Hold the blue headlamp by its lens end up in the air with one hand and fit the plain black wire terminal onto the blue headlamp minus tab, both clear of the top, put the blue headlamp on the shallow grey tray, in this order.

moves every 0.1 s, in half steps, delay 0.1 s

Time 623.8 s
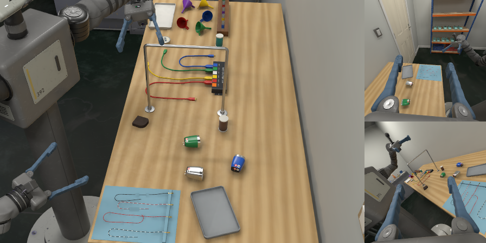C544 R415749460561507579571540442124e318793446 L463703542505529404402520501124e448717680

hold
Re481486489
Re453462472
Re430438456
Re421420447
Re423410446
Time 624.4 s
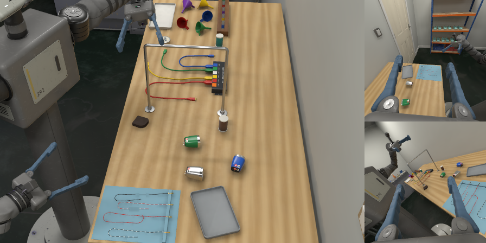C544 R415749460561507579571540442124e313789443 L463703542505529404402520501124e448717680

Re428404448
Re436398451
Re445394451
Re453390454
Re464390458
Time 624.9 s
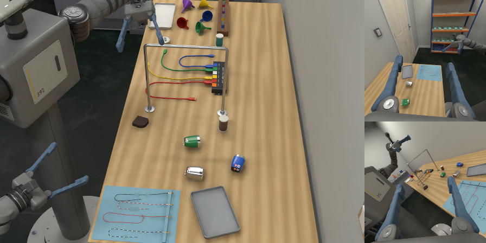C544 R415749460561507579571540442124e298769431 L463703542505529404402520501124e448717680

Re473392462
Re483412470
hold
hold
hold
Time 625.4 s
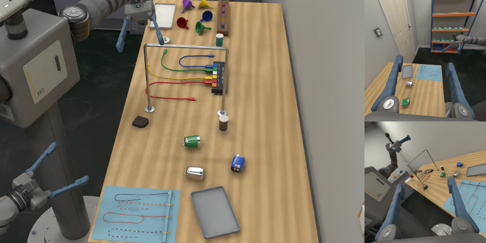C544 R415749460561507579571540442124e293749424 L463703542505529404402520501124e448717680

hold
R516504506501506497460 L530498497487498511460
R531510514499512494460 L562494494476494520460
R545516518498516492460 L593492490467492529460
R547518519498518492460 L607488488465490533500
R546522518498518492460 L616486482465486533460
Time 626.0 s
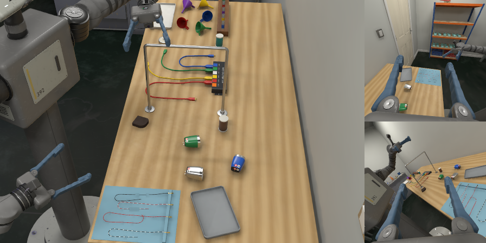C544 R419750462565506576569538438095e294750424 L471702541505520402401511497110e447718681

R546524518499520494460 L622484476466484534476
R545526518499520494465 L626480470466484536500
R545530518498520496500 L631478463469484537500
R542534517498520496500 L633478458469482537500
R541536516498522496500 L636480454472482538500
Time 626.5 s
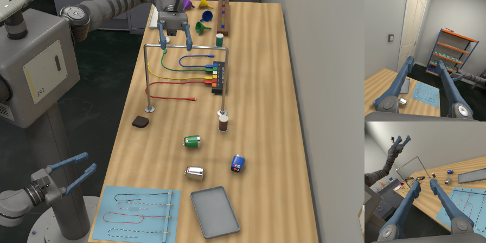C544 R428755466575503567562535429028e296755425 L496699536512498401402484489062e456724674

R538538515499522498500 L633482449474480539500
R536540516498522501500 L632484447476478538500
R536542514498520501500 L628488443479476539500
R533544513499520503500 L622496441481474538500
R530546512499520503500 L614504442483472539500e541394438
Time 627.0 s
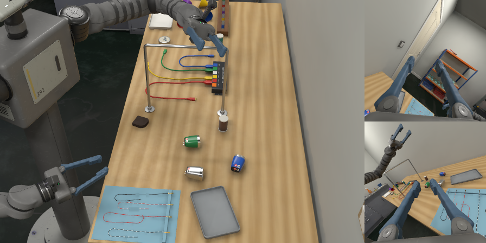C544 R437763469584502555551533421028e299761426 L523695525527485405413455482062e469727659

R528548511498520505500 L607512446487470537500
R525548510498518505500 L601522451491468536500
R525550510497518508500 L594534455493466537500
R525550510497518508500 L579544457495464536500
R524550508497518508500 L568552461498462537500
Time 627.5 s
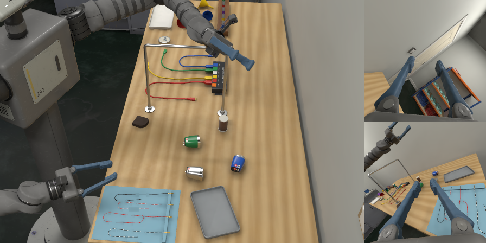C544 R443773471590505543539534414028e302763426 L545698514548486414432432473062e477708645

R522552509497518508500 L556560464501460535500
R521554507496518511500 L545566469503460534500
R521554507496518511500 L536574474506460535500e508436412
R522554505494516512500 L527580478508460534500
R523554507494516512500 L518584482509460533500
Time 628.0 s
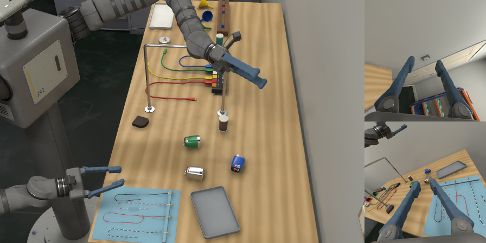C544 R448783474594511531525534409028e312760420 L557711506571501430460418459062e480695629

R523552507494514514500 L511588486511460532500
R525550510494514514500 L506590490511460532500e505484415
R526548507492512515500 L500592491514462533500e506498417
R529546508492512515500 L497596493515462535500e505502418
R530544508490510516500 L493598495515464535500e501502415
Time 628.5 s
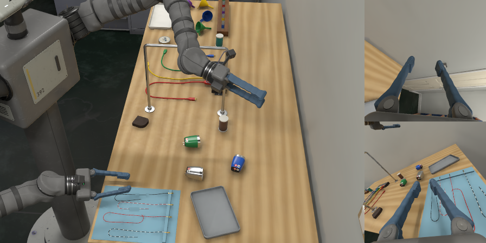C544 R453794475596521520513532406028e321763419 L560729503585523452493416447062e482690611

R531540509489510514500 L488600499515464535500e497502412
R531536509487508515500 L485600501517466534500e496504413
R532532511487508515500 L482600504517466534500
R534528510487506515500 L480602505517466534500
R536526509487504515500 L478602509517466534500
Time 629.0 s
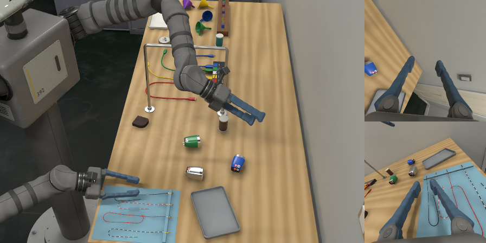C544 R459802477594531511503525403028e333767419 L558749503585548477527424441062e482691594

R536522509485504516500 L476604510519466535500
R536518509485502516500 L473602509519468535500
R537514511485502516500 L469604510519470535500
R537512509485500514500 L468604511517470536500e487556422
R537510511485500514500 L467604514518470538500e482564422
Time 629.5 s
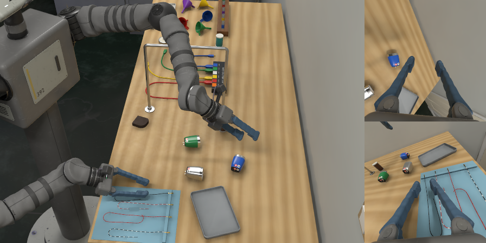C544 R467807479591542505499515401028e345770421 L553771505573569504557442442062e480699577

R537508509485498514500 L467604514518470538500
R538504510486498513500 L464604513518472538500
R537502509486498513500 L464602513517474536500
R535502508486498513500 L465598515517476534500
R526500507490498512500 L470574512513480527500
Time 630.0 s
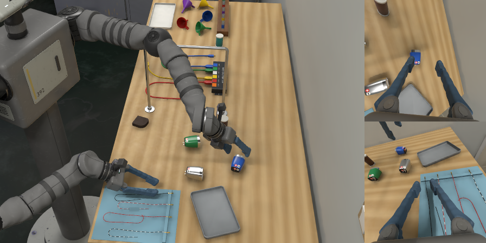C544 R475808481586551501499505400028e358769422 L546792508549583527581468451062e476715561

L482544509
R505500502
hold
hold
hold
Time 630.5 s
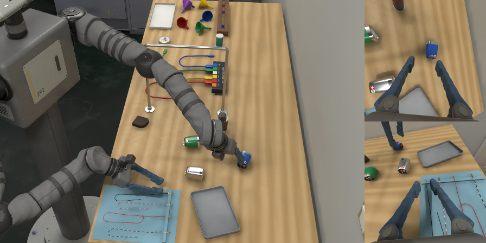C544 R478809482584555500499500400028e364768423 L542802509536587535588481457062e469727551

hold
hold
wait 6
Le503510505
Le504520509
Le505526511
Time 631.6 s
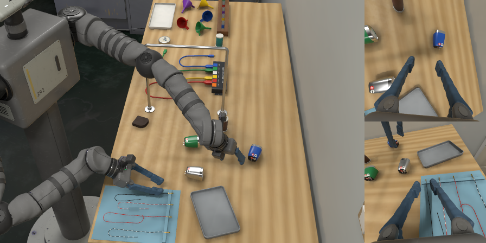C544 R478808482584555500500500400028e364768423 L543802509536586535588481457062e469727551

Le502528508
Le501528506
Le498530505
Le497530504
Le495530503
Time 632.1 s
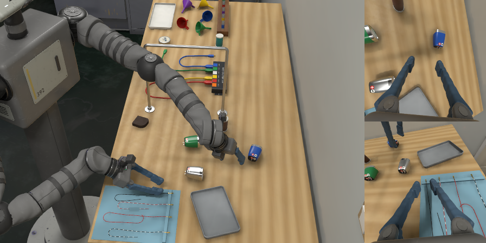C544 R478809482584555500500500400028e364768423 L542802509536587535588481457062e470733553

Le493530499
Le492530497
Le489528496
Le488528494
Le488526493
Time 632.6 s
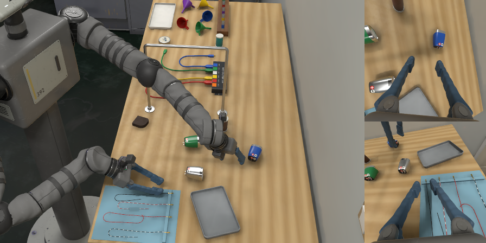C544 R478809482584555500500500400028e364768423 L542802509536587535588481457062e468739553

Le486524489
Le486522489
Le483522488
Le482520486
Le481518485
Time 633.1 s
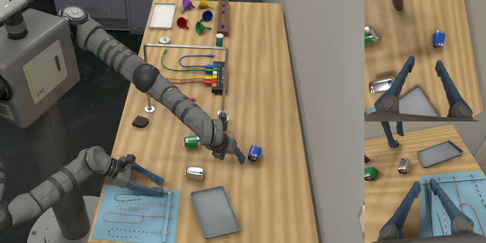C544 R478808482584555500500500400028e364768423 L543802509536587535588481457062e466744551

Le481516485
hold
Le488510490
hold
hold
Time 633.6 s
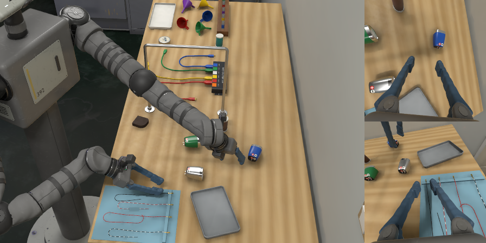C544 R478809482584555500500500400028e364768423 L543802509536587535588481457062e463746548

hold
hold
R511512499500498500485 L531504523497504499500
R519524498 L560506546496508500500
R523532498 L589510568493510499500
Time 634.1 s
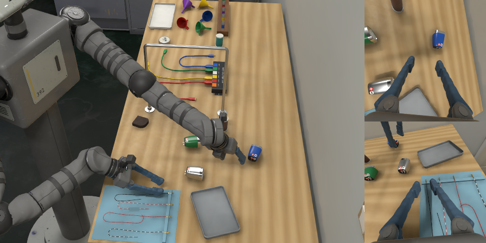C544 R478809482584555500500500400028e364768423 L543802510536586535588481456062e462747548

R521530498 L594512570491510500500
R514524497 L585522561491510495500
R513520498 L571534550492508493500
R509516500 L552542535494508492500
R507514501 L537542522496506491500
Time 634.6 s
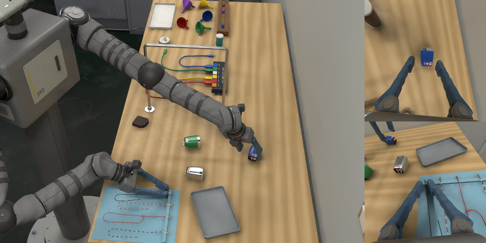C544 R483815481583555500500500400013e366770425 L561806524540587527584477451062e470745557

R506510499 L526536512497504493500
R504508498 L517530507
L512520506498502496500
hold
hold
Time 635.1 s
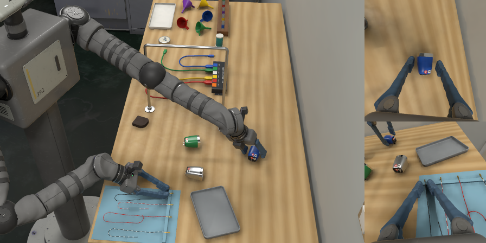C544 R483816481584555500500500400012e367770426 L566813526544586525582472450062e471747560

R504508498500500500494 L502500499500500500460
R504508498500500500494 L502500499500500500460
R504508498500500500494 L501500497500500500460
hold
R503508501500500500495 L500502500500500500460
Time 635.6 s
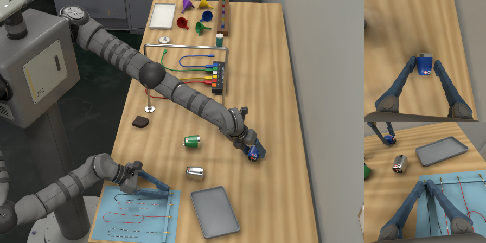C544 R483816481584555500500500400004e367770426 L566813526545586524582472450043e471747560

R502506504500500500495 L500500500500500500490
L496500497500502500490
R497506504 L477502476500508500490
R495506503 L455502453500514500500
R490506503 L430500443500520500500
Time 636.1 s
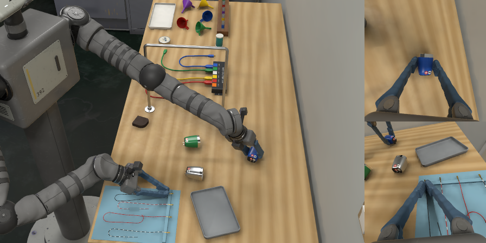C544 R484816481584554500500500400000e367770426 L564813524545586523581472448042e470750561

R486506503 L414500446500522500500
R484506503 L404500462501522502500
R483506502 L399500476501520502500
R483506502 L397500490501518502500
R482506500501500502513 L402500499501516502520
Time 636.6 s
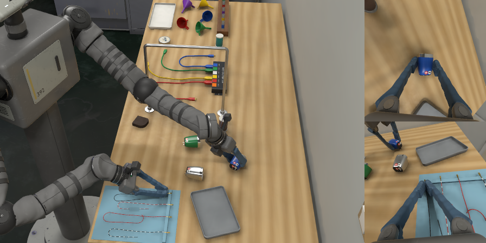C544 R482816481584554500501500400000e365771426 L546813515548586516572472436042e462770566

L428500504
L461500503501506502500
hold
L497502499503500501500
L504504503514494502500
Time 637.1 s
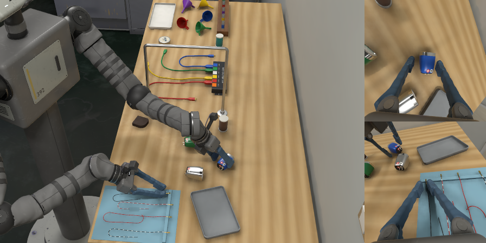C544 R480816482584554501501501400012e364771425 L535813516549586513567472432062e454782570

L506506508527488505500
L509508509537482507500
L508508512539480508500
L508508512541482507500
L506506513538482506500
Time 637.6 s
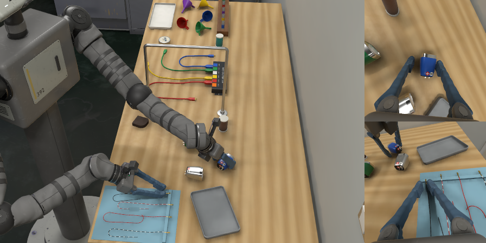C544 R480816482584554501501501400012e364771425 L537814517543583535575488435062e456773561

L505502511529488504500
hold
hold
hold
hold
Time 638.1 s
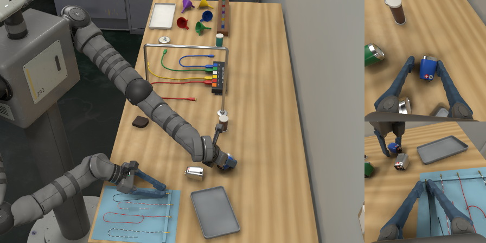C544 R480816482584554501501501400012e364771425 L538815519538578550579500439062e458758550

hold
R504504494498500501500 L504500500500502500500
R510500493498498501500 L511502499500504500500
R517500494 L517502498500506500500
R520500495 L518502500500508500500
R513500500500498500500 L513500500
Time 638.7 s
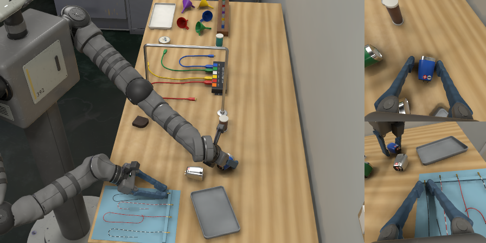C544 R482816481584554501502500400013e365770425 L539815519540578549578500437062e459757550

R509500500
hold
R501500502500500500487 L500500500500500500460
L500502500500500500460
L500502500500500500460
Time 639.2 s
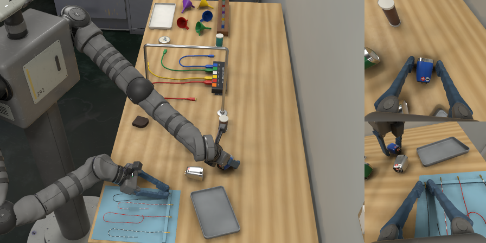C544 R483816481584554502502500400013e366770425 L540815519541578548576500436062e459757550

L500502500500500500460
L500500500500500500460
L500500500500500500490
L500494500500500500490
R497500499 L500470500500500500490
R495500498 L500440500
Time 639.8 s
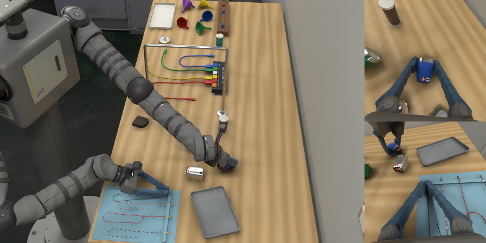C544 R483816481584554502502500400000e366770425 L540815519541578548576500436043e459757550

R493500499 L500418500
R491500500500500500510 L500412500
R494500501500500500507 L500436500
L500464500
hold
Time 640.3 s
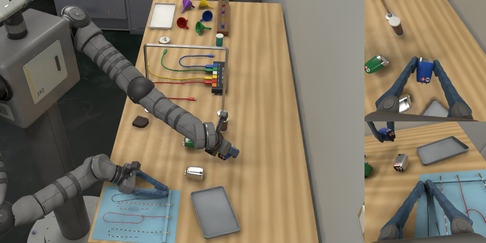C544 R482816481584554502502500400015e365770425 L540800519541578548576500435043e460757551

hold
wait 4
R506500499
R511500499500500500487
R511500499
hold
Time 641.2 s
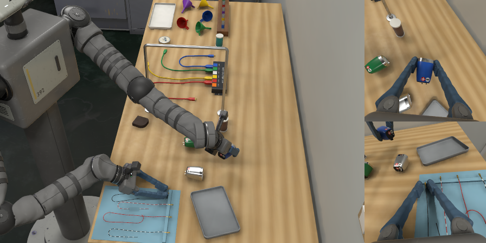C544 R482816481584554502502500400013e366770425 L540800519541578548576500436043e460757551

hold
hold
hold
hold
hold
R494458501504500500500 L494500487486506494500
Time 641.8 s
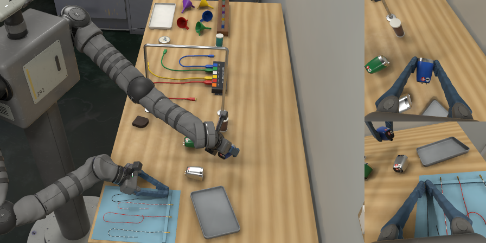C544 R483816481584554502502500400001e366770425 L540800519541578548577500436043e460757551

R487422502513498498500 L486498476473510486500e487578546
R477410502525496497500 L475490463463514478500
R466430503536494496500 L466480457460516477500
R458454505544492494500 L454468447458516478500
R454466507546492493500 L445454442458514478500
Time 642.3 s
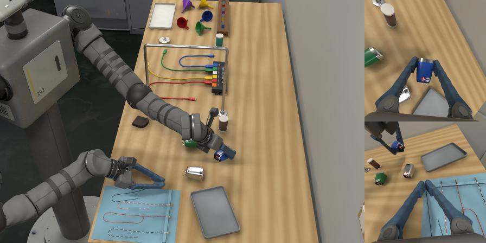C544 R479803482585552511504514401001e362764420 L536798513553580528570478432043e457770558

R453470507547494493500 L433442435458514478500
R452472506548494494500 L424434430459514480500
R452468506548494494500 L414428428457514481500
R453466503547494497500 L409426431457514481500
R453464503547494497500 L413432440462512481500
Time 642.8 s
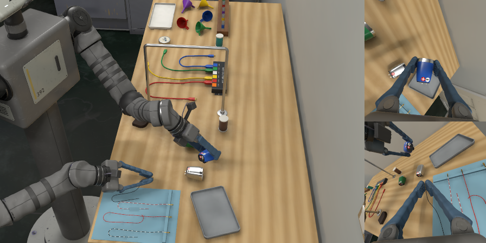C544 R469797483586542531509546412001e347760415 L521785499566575497557447437043e448783563

R453462503547496500500 L421440452467510483500
R454464502547496500500 L429448459471510485500
R454460502547494501500 L432452462472510484500e483520515
R455458499548494503500 L432456464472510484500
R454452498547494506500 L433458468472508484500
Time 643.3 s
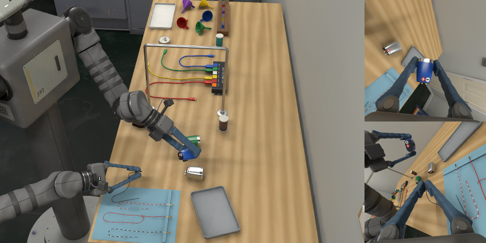C544 R459789483584529545512573432001e334755413 L505773489574563475544427447043e441789564

R457450494546492507500 L435462471472510484500
R459446493546492509500 L436464473472510484500
R463444489545490511500 L438468477473510482500
R464440486545490511500 L436468478473508482500
R468434480544488512500 L438470481473508482500
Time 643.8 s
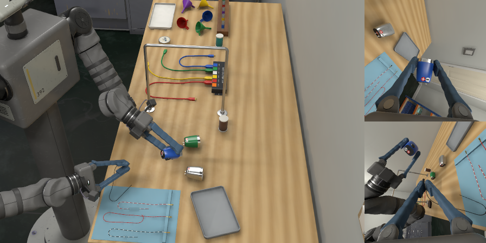C544 R451778482580516557509591461001e328743410 L492766483579547460531414461043e438793569

R471432476543486515500 L438472483472508483500
R475426472541484516500 L441476484472508483500
R481424469542482517500 L443478488473508482500
R495422467539482517500 L444480489473508482500
R511426468536482516500e522468494 L445482491473508482500e513506540
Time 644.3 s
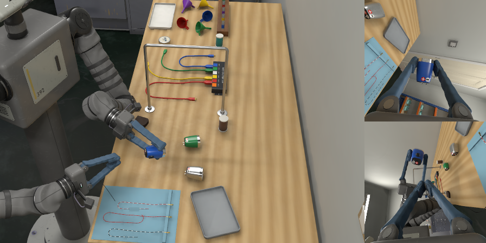C544 R445763476573505568501600491001e324729408 L479760480581528448518404477043e438796576

R531446481528486511500 L446484493473508482500
R541468493 L448484494473508482500
R534488501508496503500 L462490496
L480494496490504494500
R507500501 L495498498496502497500
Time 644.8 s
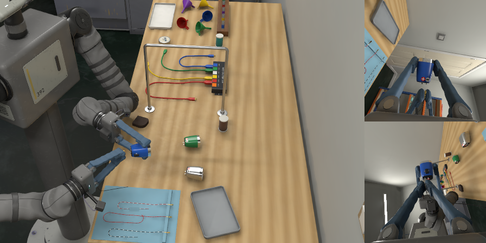C544 R451754474567499574495600506001e331725407 L469757479580509441506400493043e439798583

hold
hold
R500500500
hold
hold
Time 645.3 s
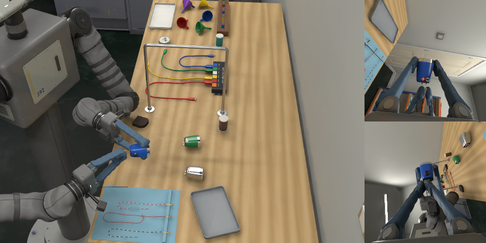C544 R452754474567499574495600506001e332725407 L469757479580507440505400494043e440798583

hold
hold
hold
hold
hold
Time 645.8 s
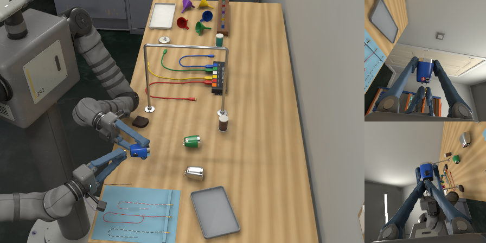C544 R452754474567499574495600506001e332725407 L469757479580508440505400494043e440798583

hold
hold
hold
hold
hold
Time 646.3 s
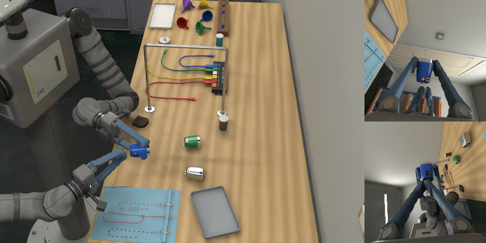C544 R452754474567499574495600506001e332725407 L469757479580508440505400494043e440798583

hold
hold
hold
hold
hold
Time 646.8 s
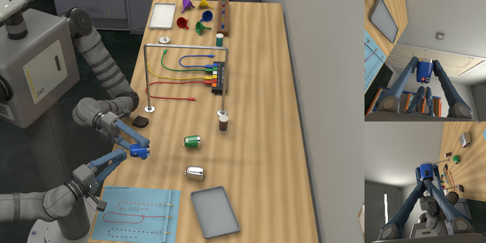C544 R452754474567499574495600506001e332725407 L469757479580508440505400494043e440798583

hold
hold
hold
hold
hold
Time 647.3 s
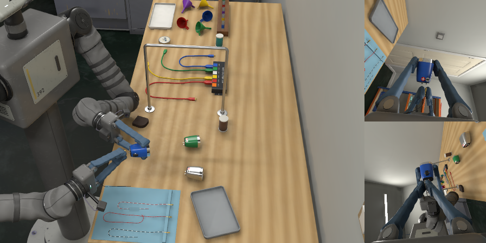C544 R452754474567499574495600506001e332725407 L469757479580508440505400494043e440798583

hold
hold
hold
hold
hold
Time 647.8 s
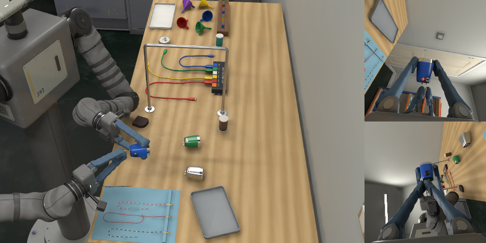C544 R452754474567499574495600506001e332725407 L469757479580508440505400494043e440798583

hold
hold
hold
hold
hold
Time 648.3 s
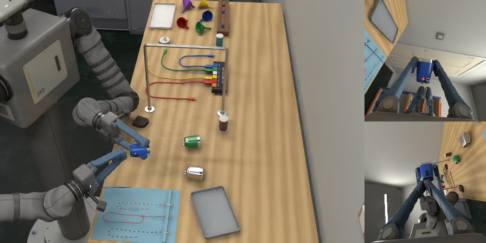C544 R452754474567499574495600506001e332725407 L469757479580508440505400494043e440798583

hold
hold
R505500502500502500500
R510500502
R511500504
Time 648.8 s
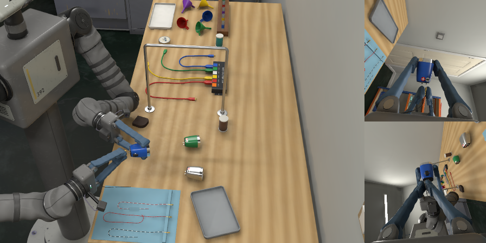C544 R452754474568499574495600506001e332725407 L469757479580508440505400494043e440798583

R509500500499502498500
R507500501
R507500501
R507500501
R507500501
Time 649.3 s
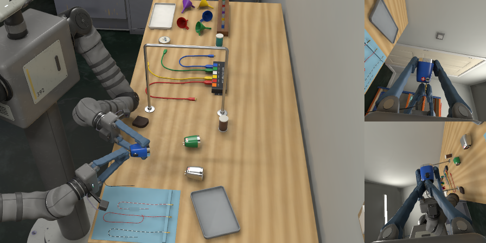C544 R454754474568499573496600506001e333725407 L469757479580508441505400494043e440798583

hold
hold
R503500501
hold
hold
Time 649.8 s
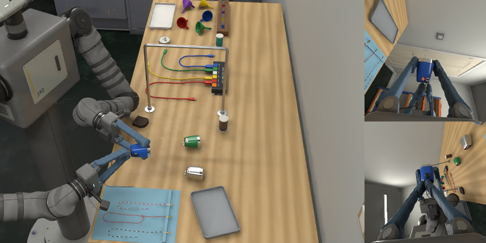C544 R454754474568499573496600506001e334726407 L469757479580508441505400494043e440798583

hold
R505500502
R511500504
R515500504
R515500504
R512500503
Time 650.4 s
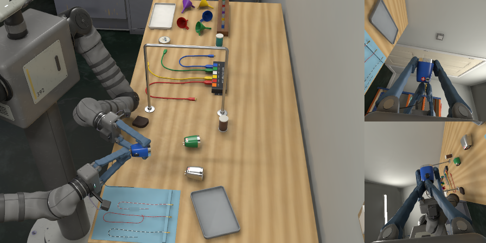C544 R455754474568499573496600506001e335726406 L470757479581508441505400494043e440798583

hold
R508500503
hold
hold
hold
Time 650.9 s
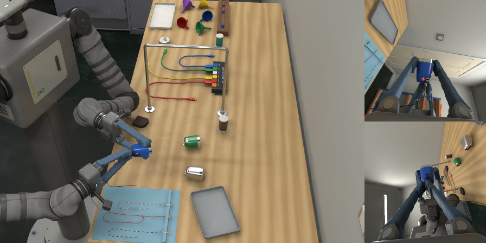C544 R456754474568499573496600506001e336726406 L470757479581508441505400494043e440798583

R511500504
R515500504
R516500506
hold
R512500506
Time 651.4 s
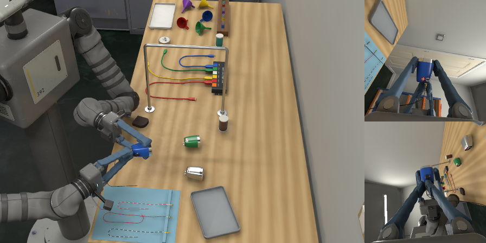C544 R457754475568499573496600506001e337726406 L470757479581508442505400494043e440798583

R511500504
R512500503
R512500503
hold
R512500506
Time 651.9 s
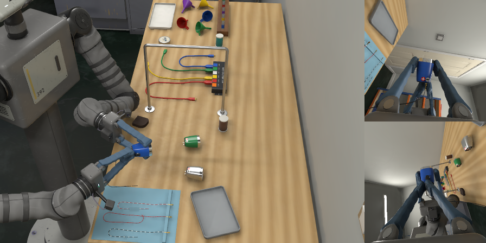C544 R458754475568499573496600506001e338726406 L470757479581508442505400494043e440798584

R512500506
R512500506
R512498506
R512498506
R513500505
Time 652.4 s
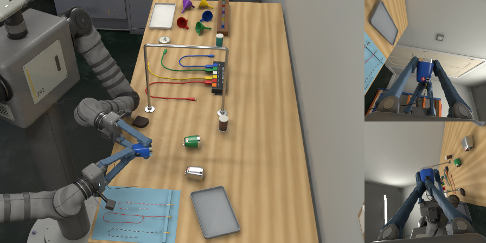C544 R458754475568499573496600506001e338726406 L471757479581508442505400494043e440798584

hold
hold
hold
hold
hold
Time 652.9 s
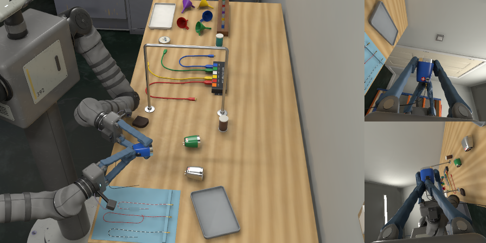C544 R459754475568499574496600506001e339726406 L471757479581508442505400494043e440798584

hold
hold
hold
hold
hold
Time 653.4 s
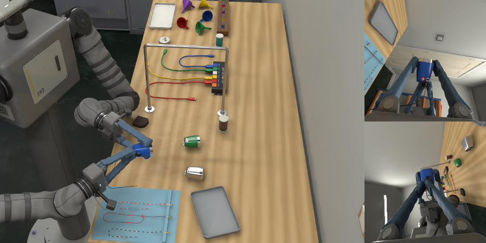C544 R459754475568499574496600506001e339726406 L471757479581508442505400494043e440798584

hold
R504498505
R499498503
R492498502
R489498501500500500510
R491500500500500500507
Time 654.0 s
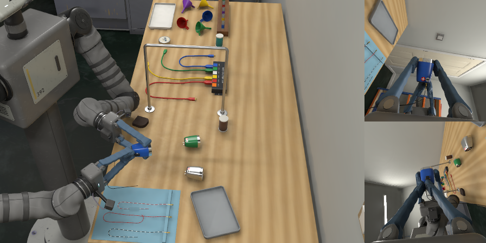C544 R457754475568499573495600506001e338726406 L470757479580507441505400494043e440798584

hold
hold
hold
hold
R501500502498500501500
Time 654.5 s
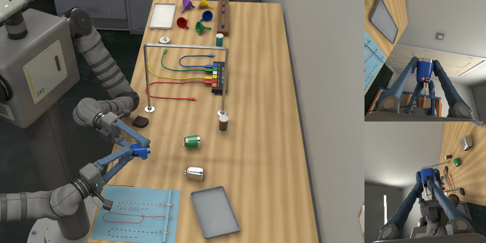C544 R456754474568499573495600506012e336726406 L469757479580508441505400494043e440798584

R497500504489500496500
R493500503478500495500
R488498503470500492500
R486498503467500492500
R489498501477502493500
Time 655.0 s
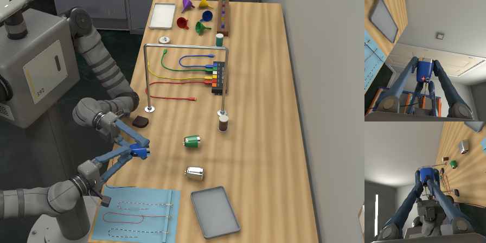C544 R456754475568505573498600496013e335724406 L469757479580508440505400494043e440798583

hold
hold
R500500500497500499487
hold
hold
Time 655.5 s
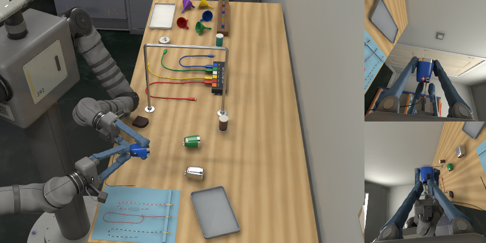C544 R454754475569510571501599485013e333722406 L469757479580508440505400494043e440798583

hold
hold
hold
hold
hold
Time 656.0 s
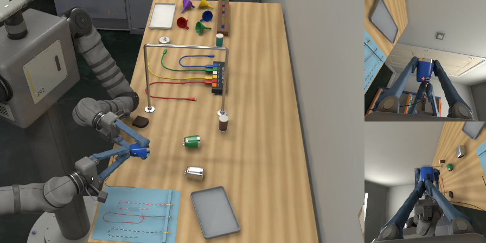C544 R454754475569510571501599485001e333722406 L469757479580507440505400494043e440798583

hold
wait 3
R504500503
R506500504
R511500504
R512500503
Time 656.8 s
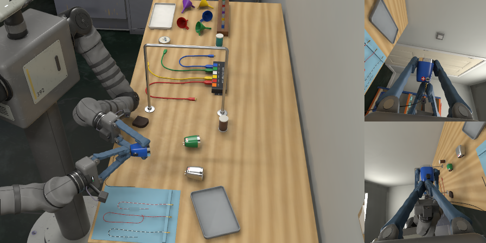C544 R455754475569510572501599485001e333722406 L469757479580507441505400494043e440798584

R513500505
R515500504500500500500
hold
R512500503
R512500503
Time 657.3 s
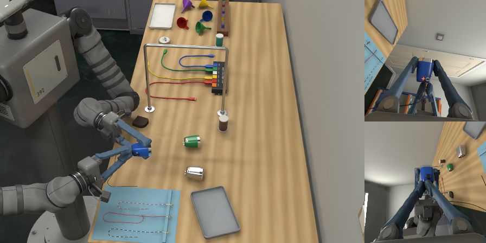C544 R456754476568510572500599485001e335722406 L470757479581508441505400494043e440798584

R512500503
R512500503
R512500503
hold
R512500503
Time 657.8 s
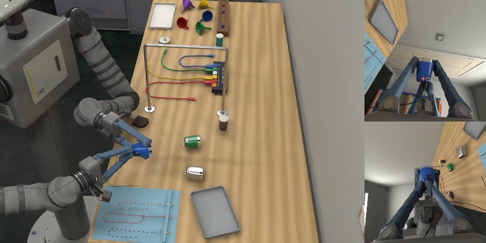C544 R457754476568510572501599485001e336722406 L470757479581508441505400494043e440798584

hold
R512500503
R512500503
R512500503
R512500503
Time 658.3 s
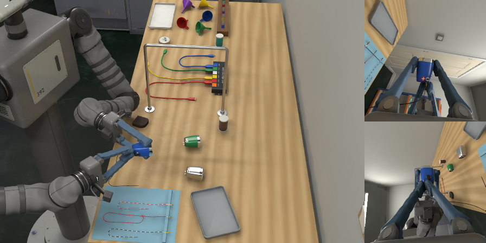C544 R457754476568510572501599485001e336722406 L471757479581508442505400494043e440798584

R514500502
R515500504
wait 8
R512500503
R515500504
Re518494500
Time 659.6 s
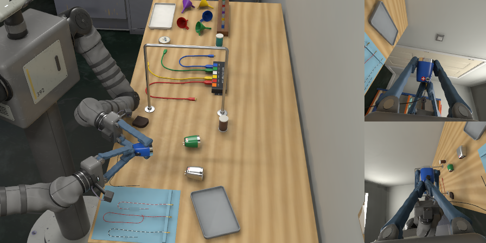C544 R458754476568510572501599486001e337722406 L471757479581508442505400494043e440798584

R515500504
R515500504
R518500505
hold
hold
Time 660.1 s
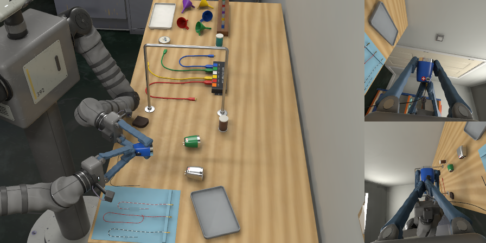C544 R458754476568510572501599486001e338721406 L471757479581508442505400494043e440798584

hold
R515502504
hold
hold
hold
hold
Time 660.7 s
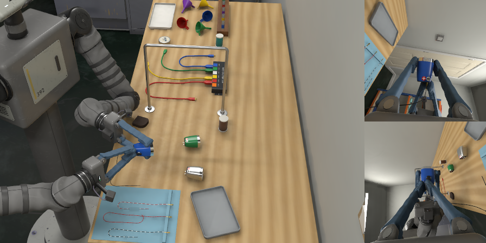C544 R459754476568510572501599486001e338721406 L471757479581508442505400494043e440798584

hold
hold
hold
hold
hold
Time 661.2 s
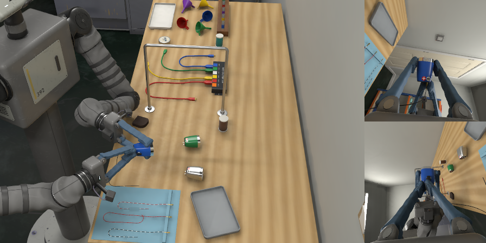C544 R459754476568510572500599486001e338721406 L471757479581508442505400494043e440798584

hold
hold
hold
hold
hold
R512500503503502501500
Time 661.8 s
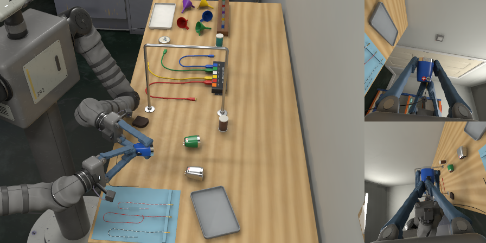C544 R459754476568510572500599486001e338721406 L471757479581508442505400494043e440798584

R512500503507502501500
R511498504512502501500
R511498504512504503500
R511498504512504503500
R511498504510502502500
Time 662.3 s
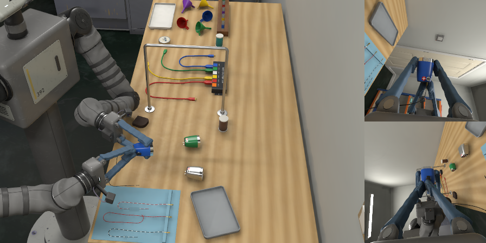C544 R459754476569507572499600492001e338723406 L471757479581508442505400494043e440798584

R512500503
R512500503499500498500
R513500505495502498500
R513500505490502498500
R513500505489502496500
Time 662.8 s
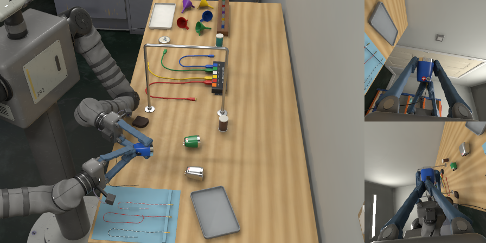C544 R459754476569506572498600493001e338723406 L471757479581507442505400494043e440798584

R513500505489500496500
hold
hold
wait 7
R506500504
R499500503
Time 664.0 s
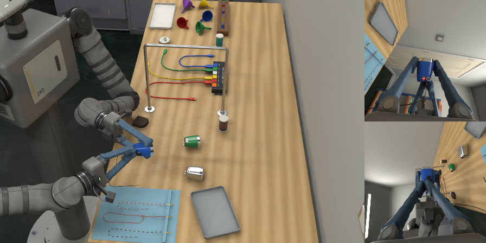C544 R459754476568509573500599488001e338722406 L471757480581507442505400494043e440798584

R491500500
R489500501499502498510
R494500501500500500507
R496500502500500500500
hold
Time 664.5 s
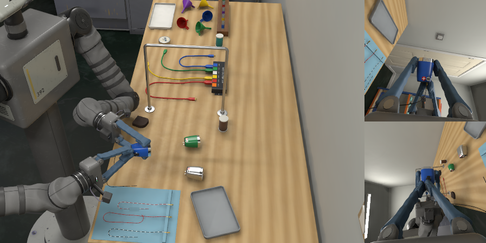C544 R457754475569509572500599488001e336722406 L469757479580507441505400494043e440798584

hold
L495498498
hold
R498500501508502503500
R494500501517506507500
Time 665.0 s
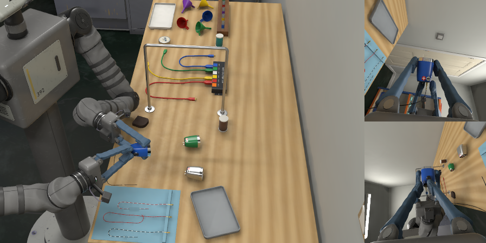C544 R457754476569509572500599488012e335722406 L469757479580508441505400494043e440798584

R489500501526508512500
R489500501527508514500
R491500500520506510500
hold
hold
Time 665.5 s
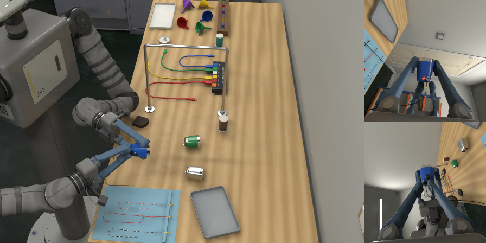C544 R455754476572504570492600503013e333725407 L469757479580508440505400494043e440798583

R500500500500500500487
hold
hold
hold
hold
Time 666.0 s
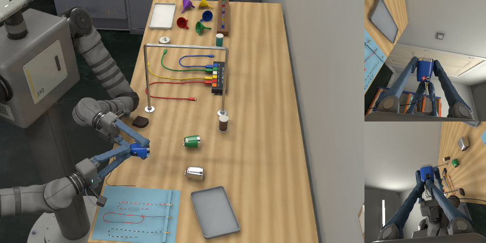C544 R455754476572503569492600504001e332725407 L469757479580507440505400494043e440798583

hold
hold
hold
hold
hold
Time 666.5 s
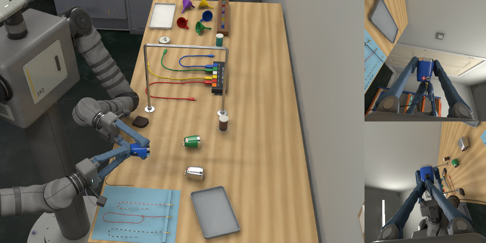C544 R455754476572503569492600504001e332725407 L469757479580508441505400494043e440798583

hold
R504500500
R508500503
R512500503
R514500502
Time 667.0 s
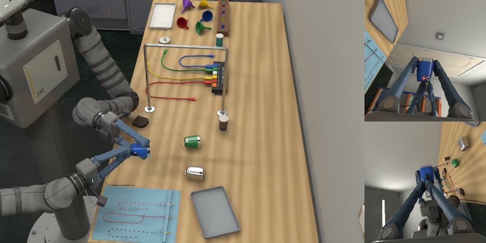C544 R455754476572503570492600504001e333725407 L469757479580508441505400494043e440798583

R514500502
hold
R510500502
R510500502
R511500504
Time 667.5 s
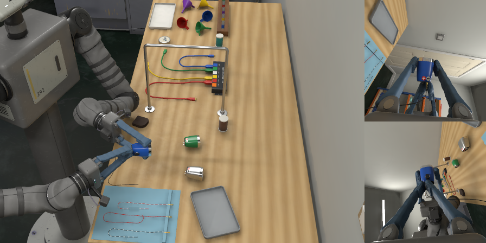C544 R456754476572503570492600504001e334725406 L470757479581508441505400494043e440798583

R512500503
hold
R512500503
hold
R512500503
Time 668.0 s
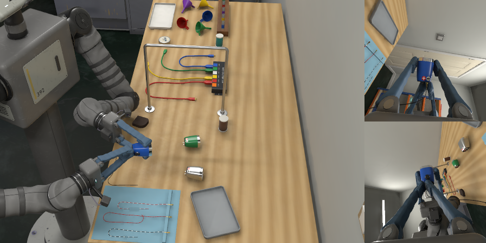C544 R457754476572503570492600504001e335725406 L470757479581508442505400494043e440798583

hold
hold
hold
hold
hold
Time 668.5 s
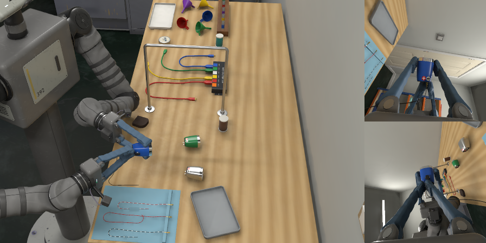C544 R458754476571503570492600504001e336725406 L470757479581508442505400494043e440798583

hold
hold
hold
hold
hold
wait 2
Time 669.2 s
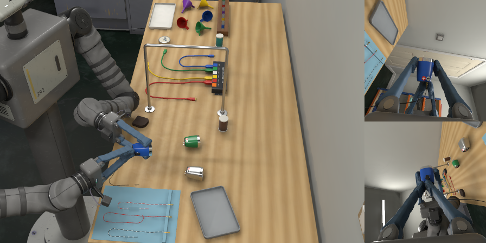C544 R458754476571503570492600504001e336725406 L470757479581508442505400494043e440798583

hold
R504500503
R500498500
R496498500
R493498499
R491498500
R491498500
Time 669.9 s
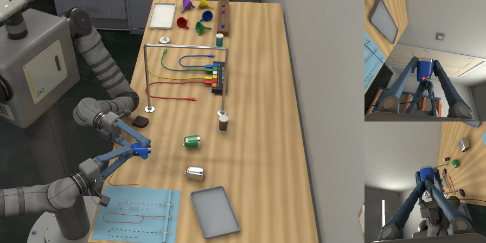C544 R457754476572503569492600504001e334725406 L469757479580508441505400494043e440798583

R491498500
hold
hold
hold
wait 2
R503500501
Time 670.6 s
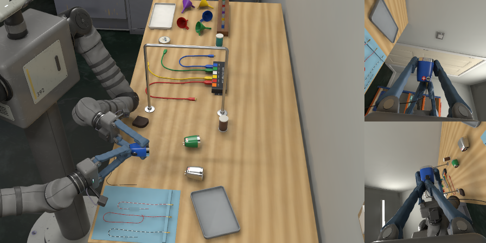C544 R455754476572503569492600504001e333725407 L468757479580508440505400494043e440798583

R504500500500500500516
hold
hold
hold
hold
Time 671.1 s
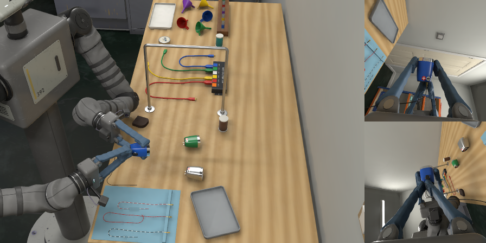C544 R456754476572503569492600504004e333725407 L469757479580508441505400494043e440798583

R501502502
hold
hold
hold
hold
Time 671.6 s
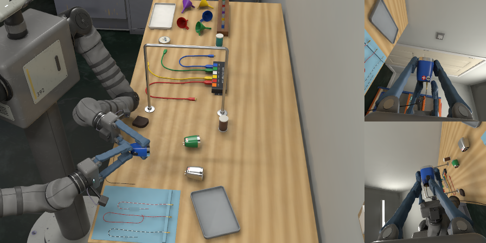C544 R456754476572503569492600504021e333725407 L469757479580507441505400494043e440798584

hold
R495502471
R485502443
R476502418
R467502414e460484504 L502500499503500501500
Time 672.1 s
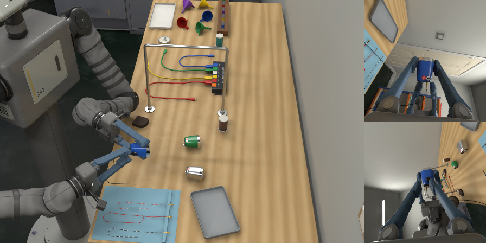C544 R455754470572503569492600504022e332725407 L469757479580508440505400494043e440798583

R463500415 L511506495516502501500
R460500417 L520512490531504500500
R458500418 L528520489543506501500
R460500422 L531526487546508502500
R471500445 L534530488548508503500
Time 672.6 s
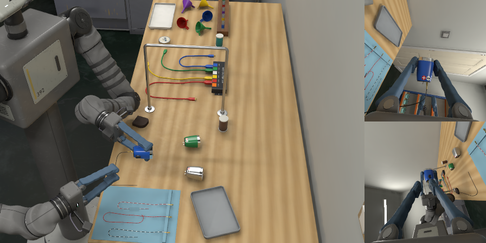C544 R448754455572503569492600504022e322722408 L471759477579516441505402481043e441796581

R485500469 L535532490548508503500
L538536491548506503500
R499500498 L540540492548506503500e519476471
L545546492548506503500
L549548492548506503500
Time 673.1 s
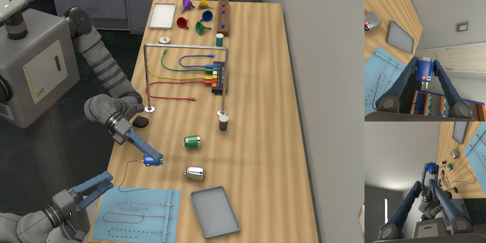C544 R444754448572503569492600504022e319722409 L480767475575539447505416446043e444792575

L555554494547506506500
L558556492549506505500
L564558494548506503500
L567560492548506503500
L574562493547506501500
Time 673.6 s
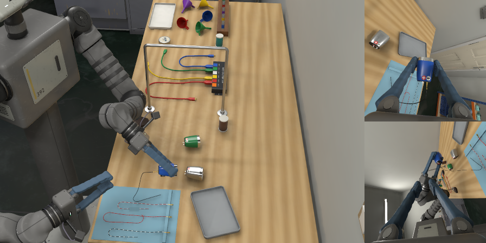C544 R444754448572503569492600504022e319722409 L492778473572558461504440420043e449786569

L578564491548506503500
L582566491547508501500
L586564489546508502500
L590564488546508502500
L591566487546508502500
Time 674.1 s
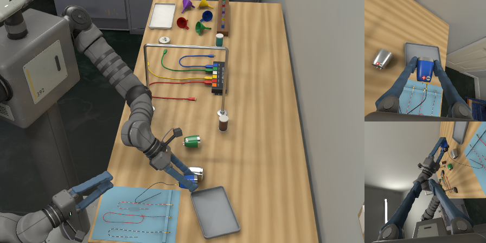C544 R444754448572503569492600504022e319722409 L509792471570569480501472404043e455776563

L588572489543508501500
L578578491538508500500
L557578494526506499500
L533570495515504499500
L514556497
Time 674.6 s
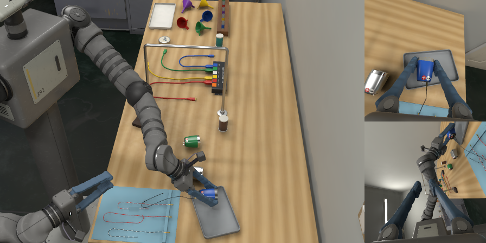C544 R444754448572503569492600504022e319722409 L525807469569573498497499400043e458762552

L504544498
L502526499
hold
hold
hold
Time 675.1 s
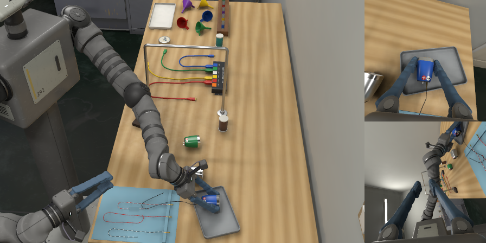C544 R444754448572503569492600504022e319722409 L526814469569573498496501400043e456762550

L498502501500500500518
hold
hold
hold
hold
hold
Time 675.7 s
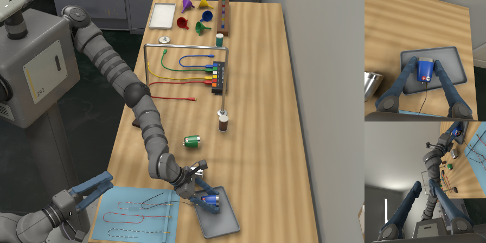C544 R444754448572503569492600504022e319722409 L526814469569573498496501400058e456762550

L497494499
L482464500
L462432500
L443410501
L430406503
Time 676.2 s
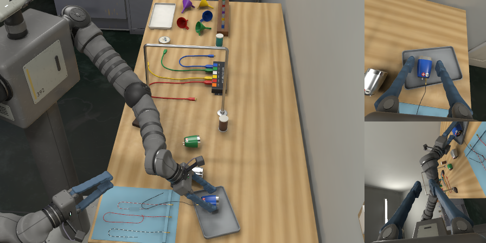C544 R444754448572503569492600504022e319722409 L522808469569573498496500400061e456763551

L422408504e488516499
L422416504
L444440503
L470468501
L489490501
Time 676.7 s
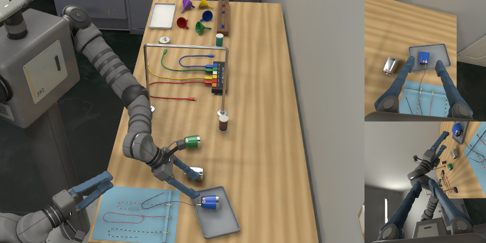C544 R444754448572503569492600504022e319722409 L508791470569573497496500400061e454766551

hold
hold
hold
hold
hold
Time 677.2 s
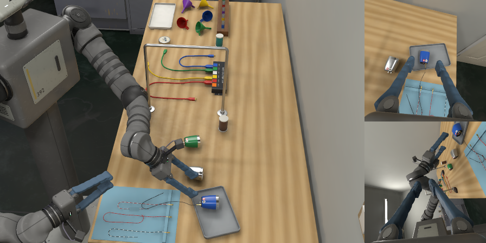C544 R444754448572503569492600504022e319722409 L507790470569573498497500400061e453766551

hold
hold
hold
hold
hold
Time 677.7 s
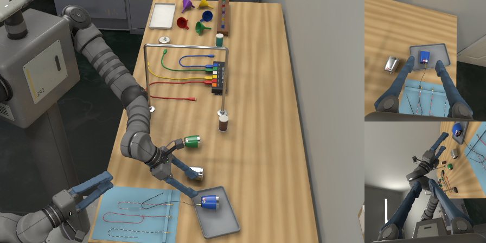C544 R444754448572503569492600504022e319722409 L507790470569573498497500400061e453766551

done
